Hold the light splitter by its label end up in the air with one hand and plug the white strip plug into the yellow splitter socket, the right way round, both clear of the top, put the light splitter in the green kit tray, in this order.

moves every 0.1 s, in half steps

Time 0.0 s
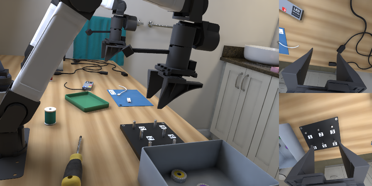C518 R518548393497600500464499593075 L465550532498600499464501593075

R500500500500500500461 L500500500500500500487
R494502516500494500500 L498500492496492501500
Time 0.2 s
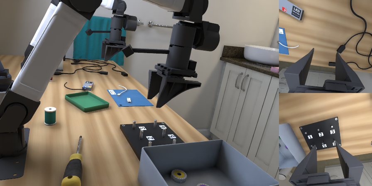C518 R518548394497600500464499593049 L465550532498600498464501593062

R484504543501484498500 L494502477490480500500
R477506565503476495500 L491502465486470501500
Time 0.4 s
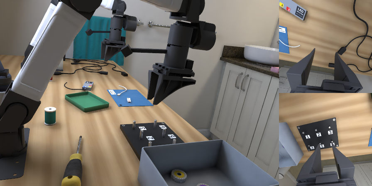C518 R516549398498600500459499591036 L464550529498600495457504590062

R473508575503472495500 L488504460484466502500
R473508575502472493500 L489502462484466502500
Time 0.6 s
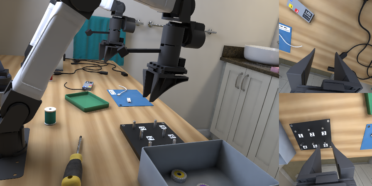C518 R514549405499600501450499587036 L463551525498599489447508585062

R471508575502474493500 L489502462484466504500
R470510577503472495500 L489504462484466504500
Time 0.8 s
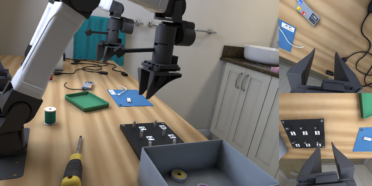C518 R511550413501600502443499582036 L462551522497599484438511578062

R471510575503472495500 L491506463484466504500
R471514575503472495500 L489508464483464504500
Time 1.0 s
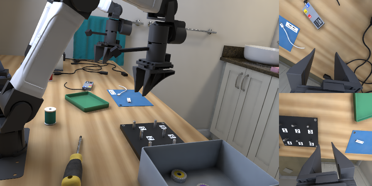C518 R508551420502600503436499577036 L461552518498598479430514570062

R473516577503474495500 L491508463483466506500
R474518578503474495500 L490510461483466508500
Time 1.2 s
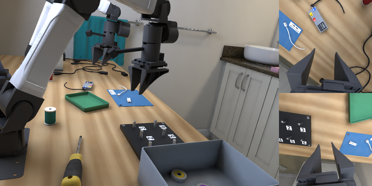C518 R506553427503600505430499571036 L460553514498596473422516561062

R476518578503472495500 L491510463485466508500
R475518576503472495500 L490510466485466508500
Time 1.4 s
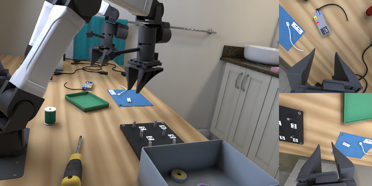C518 R503554434504600506424499565036 L459554511498595468416516551062

R475518574503472495500 L489510464483468508500
R475520574503474495500 L491512463484468510500
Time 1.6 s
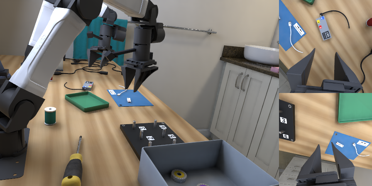C518 R501556441505600508418499558036 L458556508499593463410515542062

R475522574503474495500 L491514463484466512500
R475524576505472495500 L491514463484466512500
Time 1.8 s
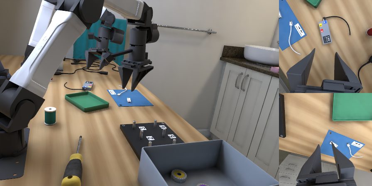C518 R498558448505599510414499551036 L457557504499591459406513531062

R475524576505472495500 L491514463482466513500
R475524574503472495500 L493516463482468513500
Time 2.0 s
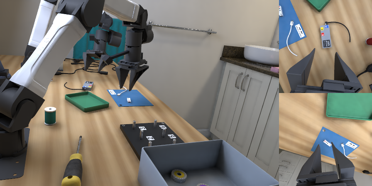C518 R496560455505599512410500543036 L456559501500588453403510520062

R475524574503474495500 L493518463485470514500
R474524570503476495500 L491518465485472514500
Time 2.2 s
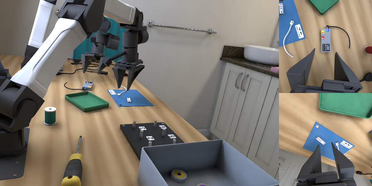C518 R494562462506599514406500535036 L456561497500586449401506510062

R476524563503478495500 L492516467486474512500
R481520550501482498500 L493512473488480509500
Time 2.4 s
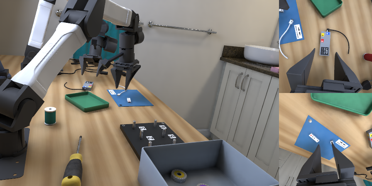C518 R491564468506599516404501529036 L455562495501584446400502502062

R486514534501486498500 L495508481491486506500
R492508518 L499504488495492503500
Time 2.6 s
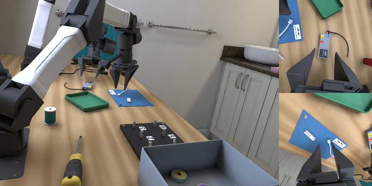C518 R490565471506598517403502526036 L454563493501583444400500498062

R495506505498496500500
R499504502
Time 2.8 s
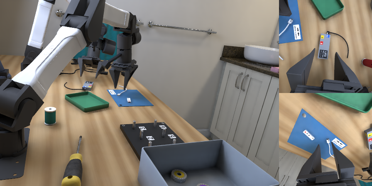C518 R490565471506598517403502525036 L454563493501582443400500497062

hold
hold
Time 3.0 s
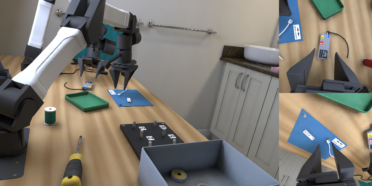C518 R490565471506598517403502525036 L454563493501582443400500497062

R496524517503496503490 L502518508497494497496
R495544532505492505500 L506538515497488495500
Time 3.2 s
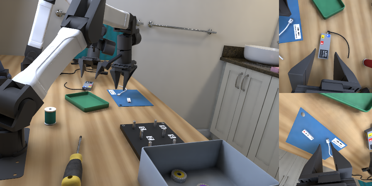C518 R490566473505598518403500524026 L455565494504582443400501495058

R496554528505494505500 L503548514
R497546513 L502540508
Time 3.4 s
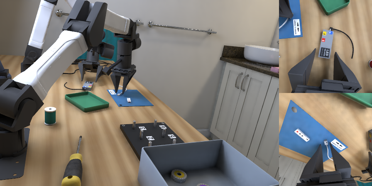C518 R490571475503598520403499523026 L455570495506582443400502492058

R497530505 L500524502
hold
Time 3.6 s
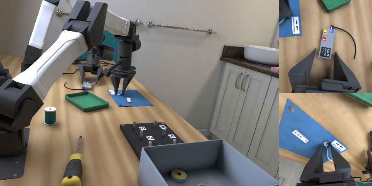C518 R490572475503598520403499523026 L455572495506582443400502492058

hold
hold
L500508502496498501500
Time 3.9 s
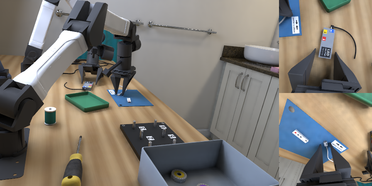C518 R490572475503598520403499523026 L455572495506582443400502492058

L499514504
L499512502496498501500
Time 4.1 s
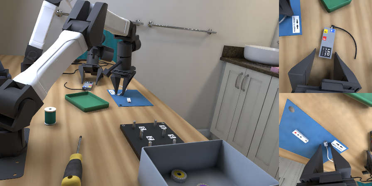C518 R490572475503598520403499523026 L455572496507580441400502491058

hold
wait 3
R497514503500498502474 L499510502500500502460
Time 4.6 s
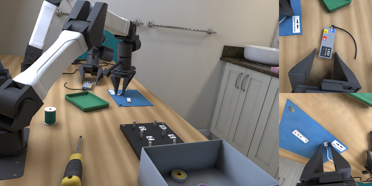C518 R490572475503598520403499523026 L455572496507580441400502491058

R495512503 L499510502500500502460
L498510500502502500460
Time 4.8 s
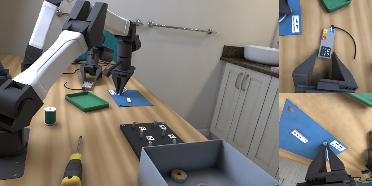C518 R490572476503598520403498522009 L455572496506580440400500490047

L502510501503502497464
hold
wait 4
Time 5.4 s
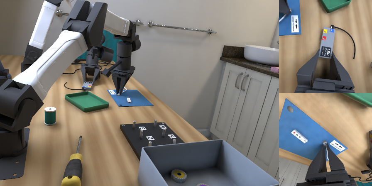C518 R489572476503598520403498522009 L455572495506580440400500491035

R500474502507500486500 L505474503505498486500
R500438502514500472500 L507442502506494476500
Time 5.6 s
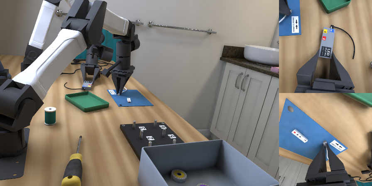C518 R489571475507597521403502522009 L454570495508580441401503490035

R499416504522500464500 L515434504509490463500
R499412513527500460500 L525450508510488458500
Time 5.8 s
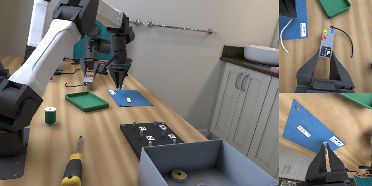C518 R489563476518594527403512522009 L456563496521580444402516487036

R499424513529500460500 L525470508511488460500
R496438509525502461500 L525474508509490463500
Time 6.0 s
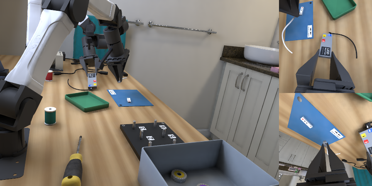C518 R489558477527590534405520523010 L458562496529580447404525485037

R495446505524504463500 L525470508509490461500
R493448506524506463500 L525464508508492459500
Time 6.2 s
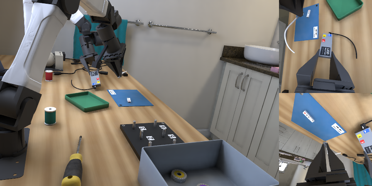C518 R489552478541581542409532527009 L461559498543576452410540483036

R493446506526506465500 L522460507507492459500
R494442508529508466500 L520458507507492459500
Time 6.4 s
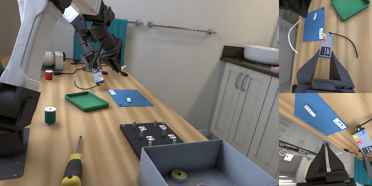C518 R488547478551572547414540532009 L463555498554571455417552482036

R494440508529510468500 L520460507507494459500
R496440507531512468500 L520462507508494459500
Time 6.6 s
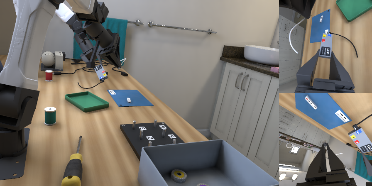C518 R487542479560562551420545539009 L465552499564565458424563482036

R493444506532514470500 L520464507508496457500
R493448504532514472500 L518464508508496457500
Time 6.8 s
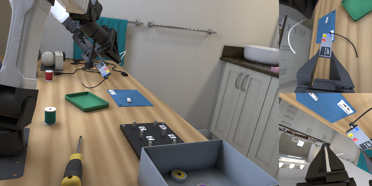C518 R487537479567551554426548547009 L466549500573557461434573483036

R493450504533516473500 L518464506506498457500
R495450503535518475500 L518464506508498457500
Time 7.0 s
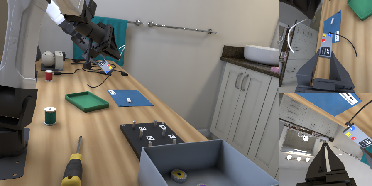C518 R486533480574539555433549556009 L468546501580548463444581484036

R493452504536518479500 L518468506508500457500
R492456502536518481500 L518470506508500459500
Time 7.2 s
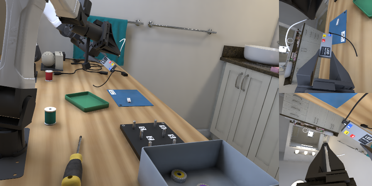C518 R486530480578530554438547563009 L470544501584540465453587486036

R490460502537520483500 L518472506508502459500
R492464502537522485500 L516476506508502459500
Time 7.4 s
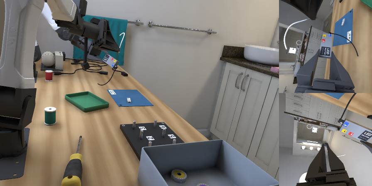C518 R485526480584517551447541574009 L472541502590527466468594490036

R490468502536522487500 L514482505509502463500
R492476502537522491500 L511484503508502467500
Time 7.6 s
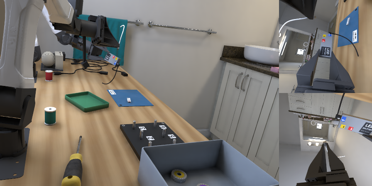C518 R484522481588508546454533583009 L473540502592518466479597493036

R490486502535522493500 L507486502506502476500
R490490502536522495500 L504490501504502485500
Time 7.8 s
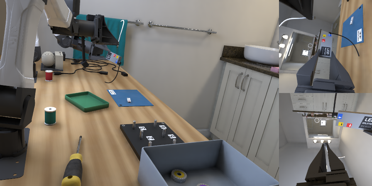C518 R484520481592501540461523589009 L474539503593511466486599495036

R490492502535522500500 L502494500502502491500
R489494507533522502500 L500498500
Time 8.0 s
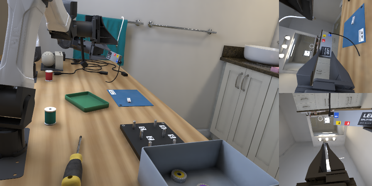C518 R483520481594497535465515593009 L474538503593510465488599496036

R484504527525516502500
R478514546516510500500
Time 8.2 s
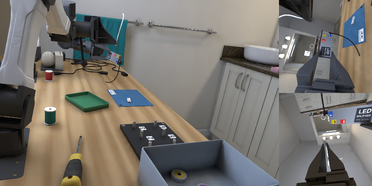C518 R481520484596495528472505596009 L474539503593510465488599495036

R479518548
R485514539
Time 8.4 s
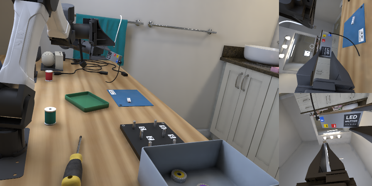C518 R479522488596494527473503596009 L474539503593510465488599496036

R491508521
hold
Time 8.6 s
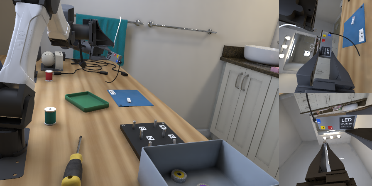C518 R479523490596494527473503596009 L474539503593510465488599496036

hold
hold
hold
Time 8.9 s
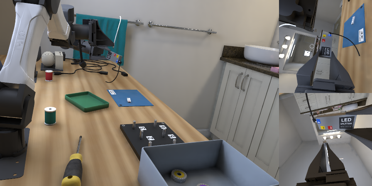C518 R479523490596494527473503596009 L474539503593510465488599496036

R501508494502502501500 L501500494501512498500
R504512485505502503500 L503500487501524494500
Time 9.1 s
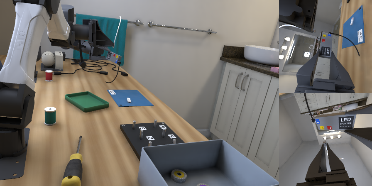C518 R480523489596494526474502596009 L474539502592510461488599496036

R503518479505500505500 L506498484502532491500
R506514474508500506500 L508496484504534491500
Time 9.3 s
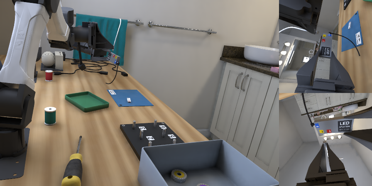C518 R480526487596496527473501596009 L475539500587508452490599497036

R510508473508502506500 L506494484506532490500
R512506474509502504500 L507494486504532491500
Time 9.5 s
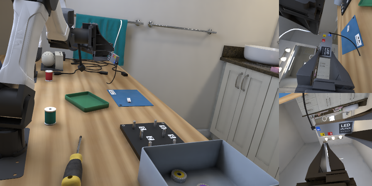C518 R480527485596497526474498596009 L475539498582506443493600500036

R512506481507502502500 L505498486502528493500
R510508489 L505500486502526493500
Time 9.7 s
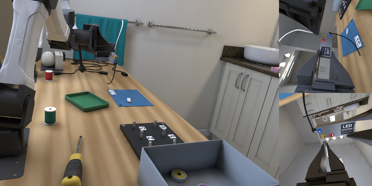C518 R481528483597497526474496597009 L476539497577505436494600501036

R507504496 L503500489502520493500
R505500497 L504498493503514495500
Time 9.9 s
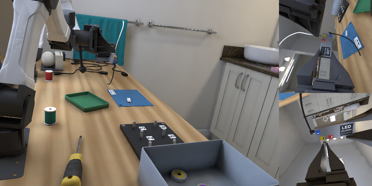C518 R482528483597497525474496597009 L476539497574504432496600502036

hold
L501498498501504498500
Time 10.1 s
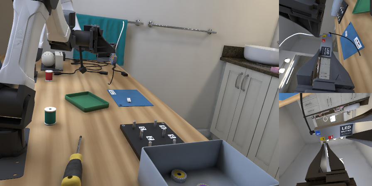C518 R482529483597497525474496597009 L476539496572504431496600503036

hold
hold
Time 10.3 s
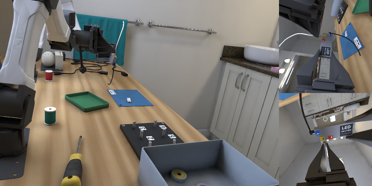C518 R482529483597497525474496597009 L476539496572504431496600502036

hold
R506496499
R510496500502502501500
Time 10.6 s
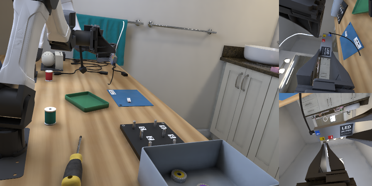C518 R482529483597497525475496597009 L476539496572504431496600502036

R512498497
R510496498502502500500
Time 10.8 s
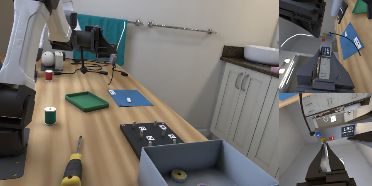C518 R484529483597498524476496597009 L476539496572504431496600502036

hold
hold
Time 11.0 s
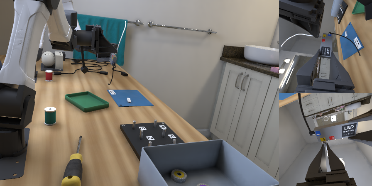C518 R484528483597497524476495597009 L476539496572504431496600502036

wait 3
R498504500
R494506499498498500500
R498508499
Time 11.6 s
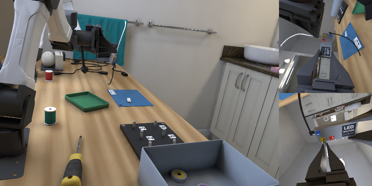C518 R483528483597497525475495597009 L476539496572504431496600502036

hold
R498506499498500499500
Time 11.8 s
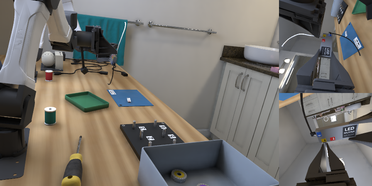C518 R483529483597497525475496597009 L476539496572504431496600502036

R498508500
R498508500498498500500
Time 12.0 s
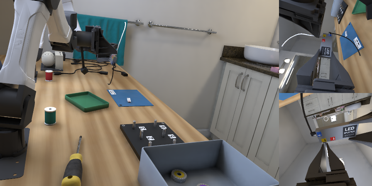C518 R483529482597497525475496597009 L476539496572504431496600502036

hold
hold
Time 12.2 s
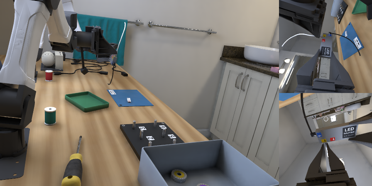C518 R483530483597497525475496597009 L476539496572504431496600503036

hold
hold
R496504501
hold
R496504501
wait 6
R494500499
R492494500500498500500
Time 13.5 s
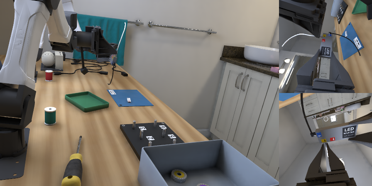C518 R483530483597497525475496597009 L476539496572504431496600503036

R494494499
hold
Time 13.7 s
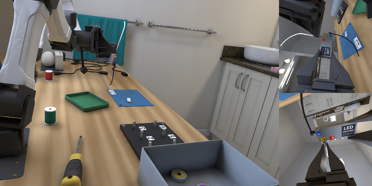C518 R482529483597497526474495597009 L476539496572504430496600503036

hold
hold
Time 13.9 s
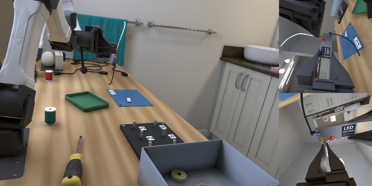C518 R482529483597497525474496597009 L476539496572504430496600503036

hold
hold
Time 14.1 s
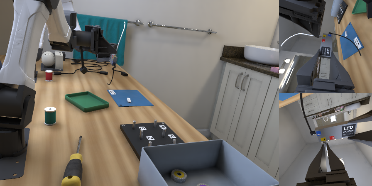C518 R482529483597497525474496597009 L476539496572504430496600503036

hold
hold
R498502499498500500500
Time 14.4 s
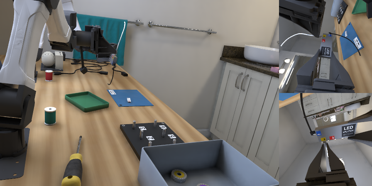C518 R482529483597497525474496597009 L476539496572504430496600503036

R500506498
R498506500498500500500
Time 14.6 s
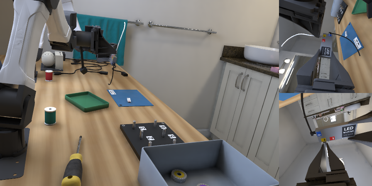C518 R483529482597498525475496597009 L476539496572504430496600503036

R496508501
R496508501496498499500
hold
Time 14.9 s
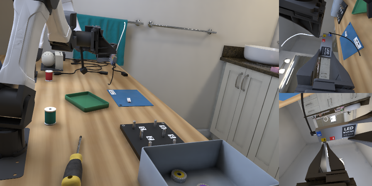C518 R483529482597497525475497597009 L476539496572504430496600503036

hold
R498508500498500500500
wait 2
R498530499488498501500 L504486499499502496500
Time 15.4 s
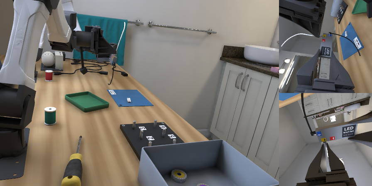C518 R483529482597497525475496597009 L476539496572504430496600503036

R495550495480496501500 L506476501500504492500
R496568491471496501500 L509466502500504490500
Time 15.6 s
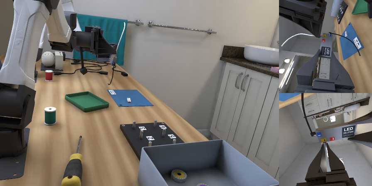C518 R482530483596498526474497596009 L476539496571504430496600502036

R494584485463496501500 L509454502501504485500
R494596483457498500500 L511446503502504481500
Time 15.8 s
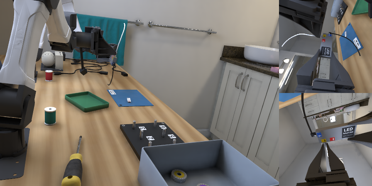C518 R482531483596498527473497596009 L476539496571504430496600501036

R495606479452498499500 L511440503503502479500
R494612475448500498500 L511434503
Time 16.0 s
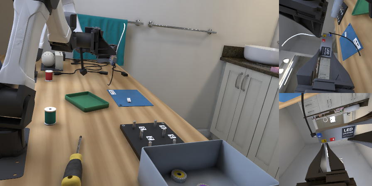C518 R482531483596498527473498596009 L476539497571503430496600501036

R493620473446502499500 L509432502504498476500
R494620475446502499500 L509432504
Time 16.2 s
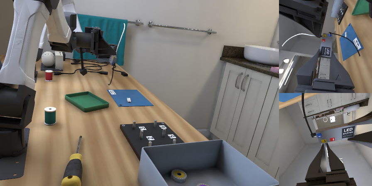C518 R482531483596499527473498596009 L476539497571503430496600501036

hold
hold
hold
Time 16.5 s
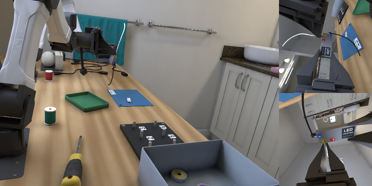C518 R482531483596499526474498596009 L476539496572503430496600501036

R490634469438502499500 L509424504506498476500
R490648466432502498500 L509416504505498472500
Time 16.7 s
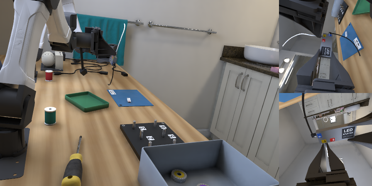C518 R482532483597499526474499597009 L476539496572503431496600501036

R490658459427502497500 L509410504505498470500
R489664455423502498500 L509406504
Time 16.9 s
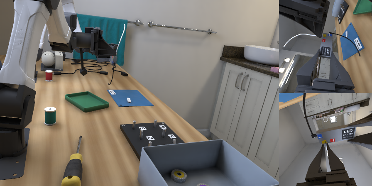C518 R482532483597499526474499597009 L477539497572503431497600501036

R491668453421502497500 L509406504506500468500
R491670453 L509404502
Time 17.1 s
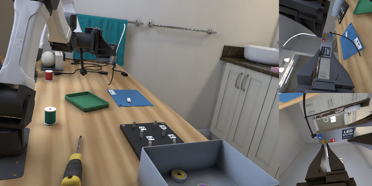C518 R482532483597499526474499597009 L477539497572503431496600500036

R491670453421500497500
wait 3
R492640461434500498500 L507422502505502472500
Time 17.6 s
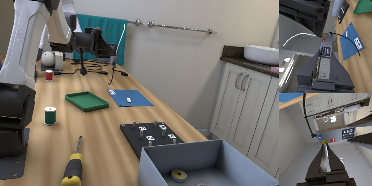C518 R482532483597499526474499597009 L477539497572503431496600500036

R495608470450500498500 L507438502505502478500
R499576478465500498500 L504454501506502484500
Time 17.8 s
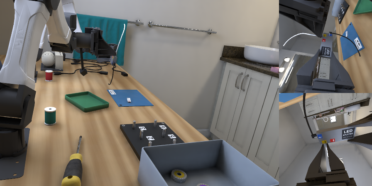C518 R482532483597498526474498597009 L476539497572503431496600500036

R501546485477500499500 L502470500505502488500
R502526489485500499500 L501482496504504493500
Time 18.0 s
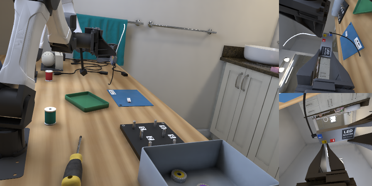C518 R483531483597498526474497597009 L476539496572504431496600501036

R500504492496500499500 L499490496505504495500
R499484496504500499500 L497500497504504499500
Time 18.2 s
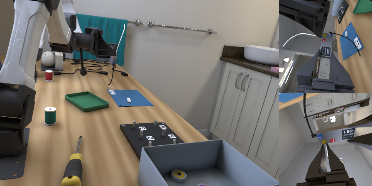C518 R483531483597498525475498597009 L476539496572504431495600502036

R500466500512500499500 L495510495502504501500
R500464500514500499500 L495512495
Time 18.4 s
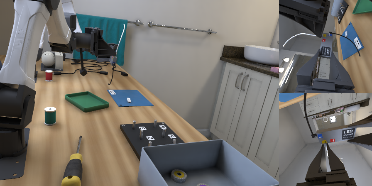C518 R483531482597498525475498597009 L476539496572505431495600501036

R499468502 L495510495
R498484500506498501500 L497502495502504500500
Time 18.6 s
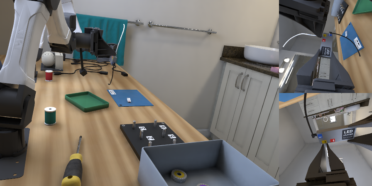C518 R483531482597497525475498597009 L476539496572504431496600502036

R502498500500500502500 L500496498501504498500
R498502500498500500500 L500494498
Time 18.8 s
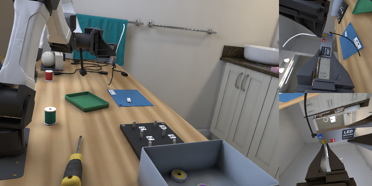C518 R482531483597498525474498597009 L476539496572504431496600502036

hold
R503498497 L500494498503502495500
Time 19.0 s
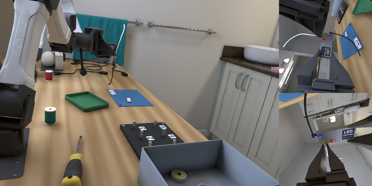C518 R483531482597498525475498597009 L476539496572504431496600502036

hold
hold
R500500500500500500500
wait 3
R500500500500500500517
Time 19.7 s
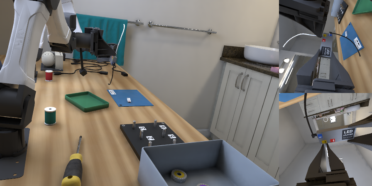C518 R482531483597498525475498597009 L476539496572504431496600502036

hold
hold
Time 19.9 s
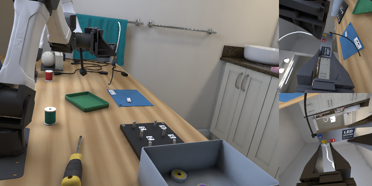C518 R482531482597498525475498597026 L476539496572504431496600502036

R502498500
R500498498
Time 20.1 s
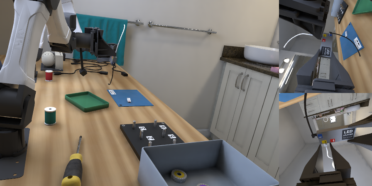C518 R483531482597498525475498597026 L476539496572504431496600502036

R485490491
R474476478
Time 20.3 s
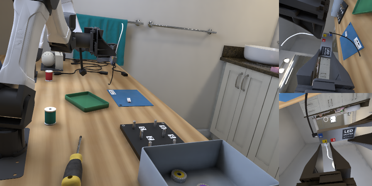C518 R481530482597498525475498597026 L476539496572504431496600502036

R468464452
R474460426
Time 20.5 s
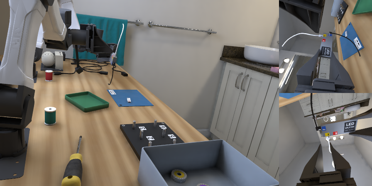C518 R478527477597498525475499597026 L476539496572504431496600502036

R491462403500500500500 L497494488506502499500
R506466391 L494492477511502502500
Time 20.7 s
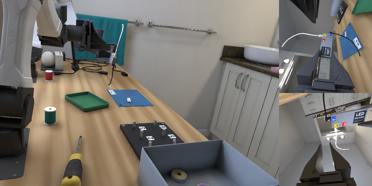C518 R478524468597498525475499597026 L476539495572506430495600503036

R526474389496504501500 L490490459516502506500
R544486394490506502500 L487492448519502512500
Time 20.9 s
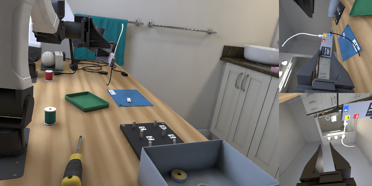C518 R480521458597499524476500597026 L475538491571512431492599509036

R567496403486508501500 L483494438526504514500
R580502406484508502500 L482494434534508514500
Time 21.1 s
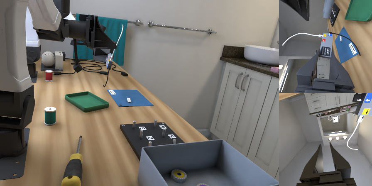C518 R487521449598500522478505598026 L473538485569521431487598517036

R582504414484510504500 L482494436538512513500
R584502414485510506500 L483494440540514511500
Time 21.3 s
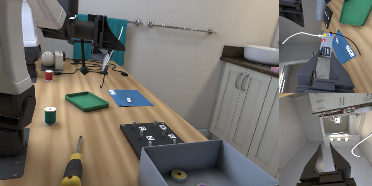C518 R495521441598502518482510598026 L472538479565534432483594530036

R582504414485510508500 L483494447539516509500
R582506414488510509500 L482492451539518509500
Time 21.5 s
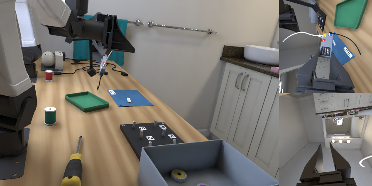C518 R503520433599505515484515598026 L470539475560545434482588543036

R582508414488510511500 L485492454537522507500
R582508416491510515500 L485494456537522507500
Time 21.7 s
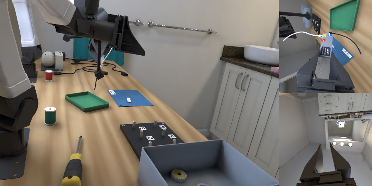C518 R511521425599509511487519597026 L469538470554554436483582555036

R582510416492512518500 L488496458536524506500
R582506416492512518500 L488498460536524506500
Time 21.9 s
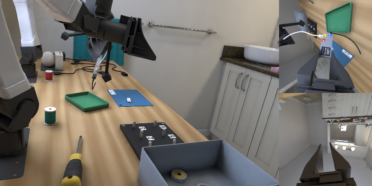C518 R519522417599515507490521597026 L467538467548563439486574565036

R580502416495512520500 L489500462534524506500
R582500414499512521500 L487502462534526506500
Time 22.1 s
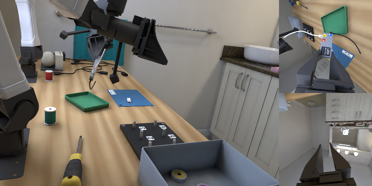C518 R526522409598521503492523597026 L466539463542571443489566574036

R582500414499512523500 L489502464534526504500
R584502416499514523500 L490500466534528504500
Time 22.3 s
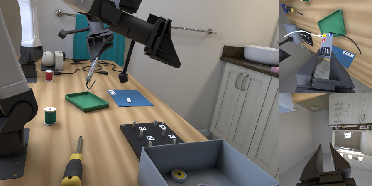C518 R534522401596527500494523597026 L465539460536578448495557582036

R584506416502514524500 L491500465533528502500
R580508416506514523500 L492502467532528503500
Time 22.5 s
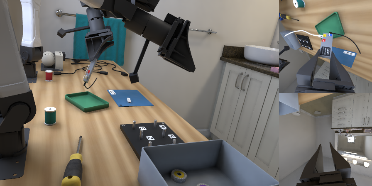C518 R542522393594534496497522597026 L464539457531583454502548588036

R575508420508514523500 L490504467532530503500
R567506428507514521500 L490504469532530503500
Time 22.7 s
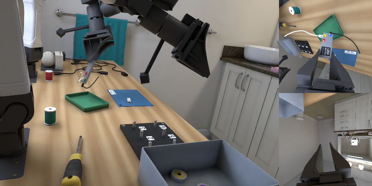C518 R549523386591541492499520598026 L463540454526588460511538592036

R551504446506510517500 L490502469532530503500
R534502463505508511500 L491502471530530503500
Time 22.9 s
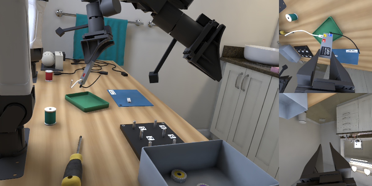C518 R553523381589545490501518598026 L462540451521592467519529594036

R520502479 L491504471530532503500
L491506471530532503500
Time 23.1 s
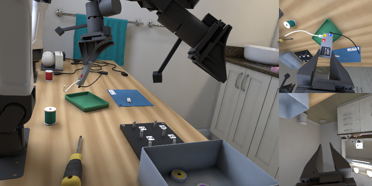C518 R555523379588546489503517598026 L461541449517595474528520594036

L491504473527530502500
L494502477525528502500
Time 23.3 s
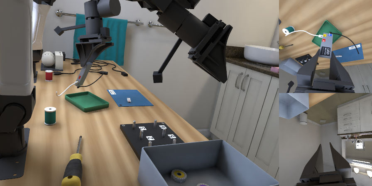C518 R555523379588546489503518598026 L460541447515597480535514592036

L496502483519522502500
L497502486513514501500
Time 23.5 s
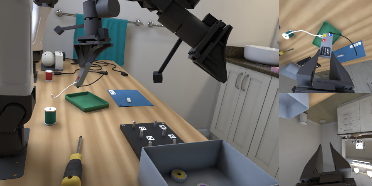C518 R555523379588546489503518598026 L460541445513598486543507590036

L496500493506508501500
hold
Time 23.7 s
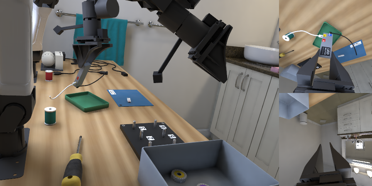C518 R555523379588546489503518598026 L460541445513598487545506589036

hold
hold
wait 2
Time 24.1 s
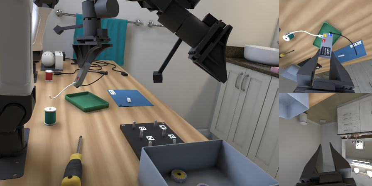C518 R555523379588546489503518598026 L460541445513598487545506589036

L502522500501504506508
L503544497503508512500
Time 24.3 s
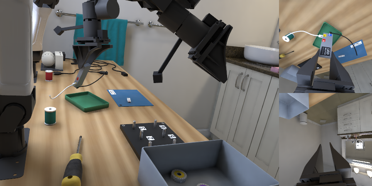C518 R555523379588546489503518598026 L460542445512598487545506589036

L503554495503508514500
L505548497503506512500
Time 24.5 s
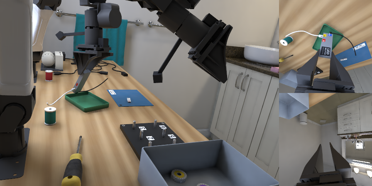C518 R555523379588546489503518598026 L460548444506599488548508587036

L510538498502502508500
L515532494503498505500
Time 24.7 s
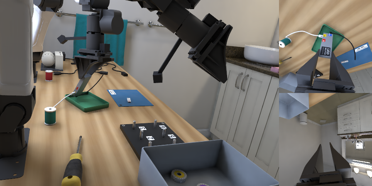C518 R555523379588546489503518598026 L461551444504599489548508587036

L520528491
L524524490504496501500
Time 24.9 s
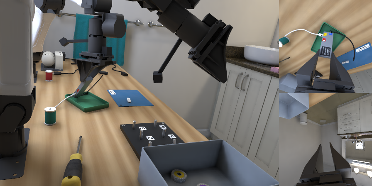C518 R555523379588546489503518598026 L463553443504599490547507588036

L524528490504496501500
L525530492504496501500
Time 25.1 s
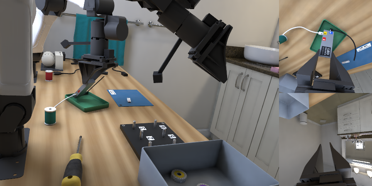C518 R555523379588546489503518598026 L465555442504600491546506588036

L522534490504496501500
L518536491504496501500
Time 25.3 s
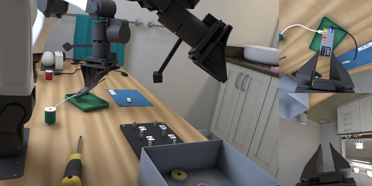C518 R555523379588546489503518598026 L467557441504600492546505589035

L519538493504494501500
L516538496
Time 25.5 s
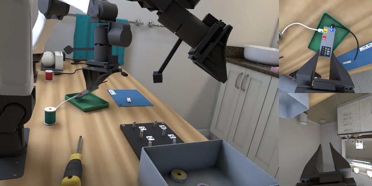C518 R555523379588546489503518598026 L469559440505600493544504590036

L514538497505496503500
L511532495
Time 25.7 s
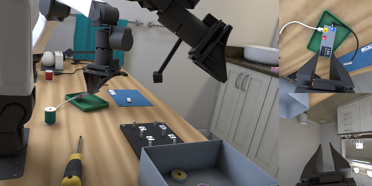C518 R555523379588546489503518598026 L469561440505600494544504590036

L510526500502496501500
L506520499
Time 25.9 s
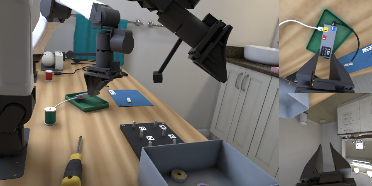C518 R555523379588546489503518598026 L470563440504600494543503590036

hold
hold
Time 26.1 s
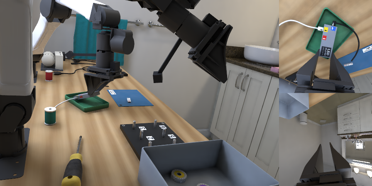C518 R555523379588546489503518598026 L470563439504600494543503590036

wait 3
L510526500
L514536499502498500500
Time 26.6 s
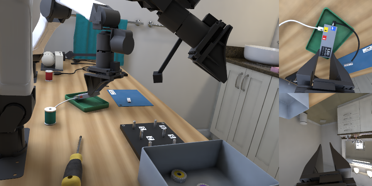C518 R555523379588546489503518598026 L470563439504600494543503590036

L516540498
L514540499
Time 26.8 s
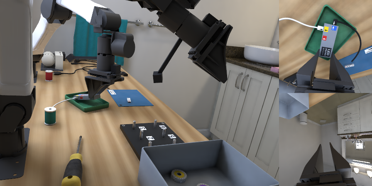C518 R555523379588546489503518598026 L471566439504600495543503590036

L515536501
L515534501
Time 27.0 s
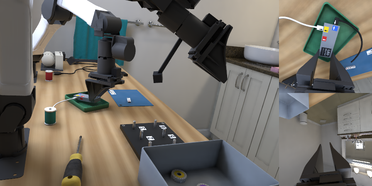C518 R555523379588546489503518598026 L471568439503600495543503590036

L515532501
L515530501
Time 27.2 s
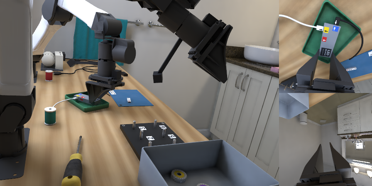C518 R555523379588546489503518598026 L472570439503600495543503590036

L515526503
L515522503
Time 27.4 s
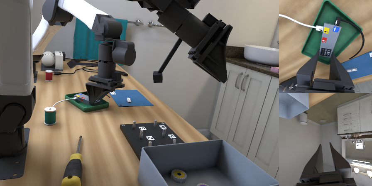C518 R555523379588546489503518598026 L472571439503600495543503590036

hold
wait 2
L511512502501500496510
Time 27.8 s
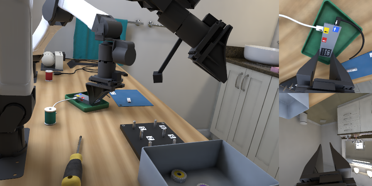C518 R555523379588546489503518598026 L472570439503600495543503590036

L504504501501500496508
L504500501
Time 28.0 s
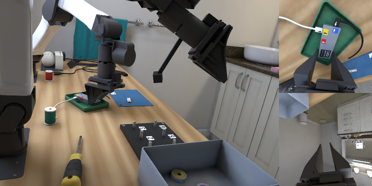C518 R555523379588546489503518598026 L471571439502600496543503590044

L508494500499498496500
L514486499499498494500
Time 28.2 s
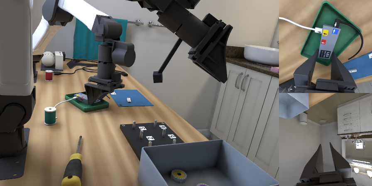C518 R555523379588546489503518598026 L471571440502600496542503591044

L514476497498500492500
L507458496496500493500
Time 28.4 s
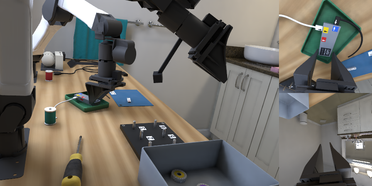C518 R555523379588546489503518598026 L472569439504600495542503590044

L498440500496500493500
L489420507495500489500
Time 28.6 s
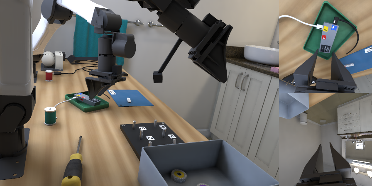C518 R555523379588546489503518598026 L471564439506600494543503590044

L482408513494500485500
L478410512494500485500
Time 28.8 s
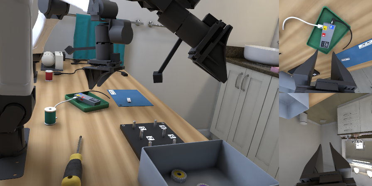C518 R555523379588546489503518598026 L470555440511599492543503590044

L478422510495500487500
L481444507496500493500
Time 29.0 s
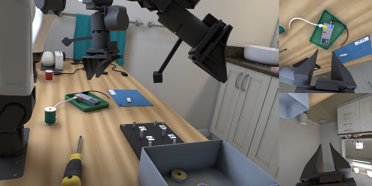C518 R555523379588546489503518598026 L468548441515598490543503590044

L485464506497500497500
L491482504500498498500
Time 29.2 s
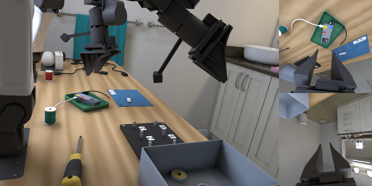C518 R555523379588546489503518598026 L467546441516598489543503590044

hold
L496492501
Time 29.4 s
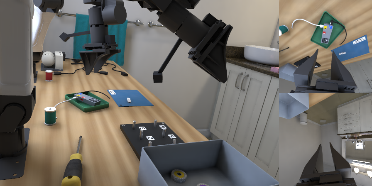C518 R555523379588546489503518598026 L467545441516598489543503590044

hold
hold
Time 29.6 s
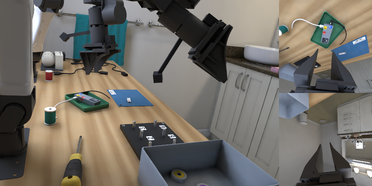C518 R555523379588546489503518598026 L467545442516598489543503590044

hold
hold
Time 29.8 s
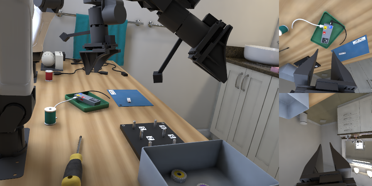C518 R555523379588546489503518598026 L467545441516598489543503590044

hold
hold
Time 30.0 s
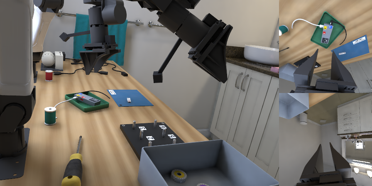C518 R555523379588546489503518598026 L467545441516598489543503590044

done
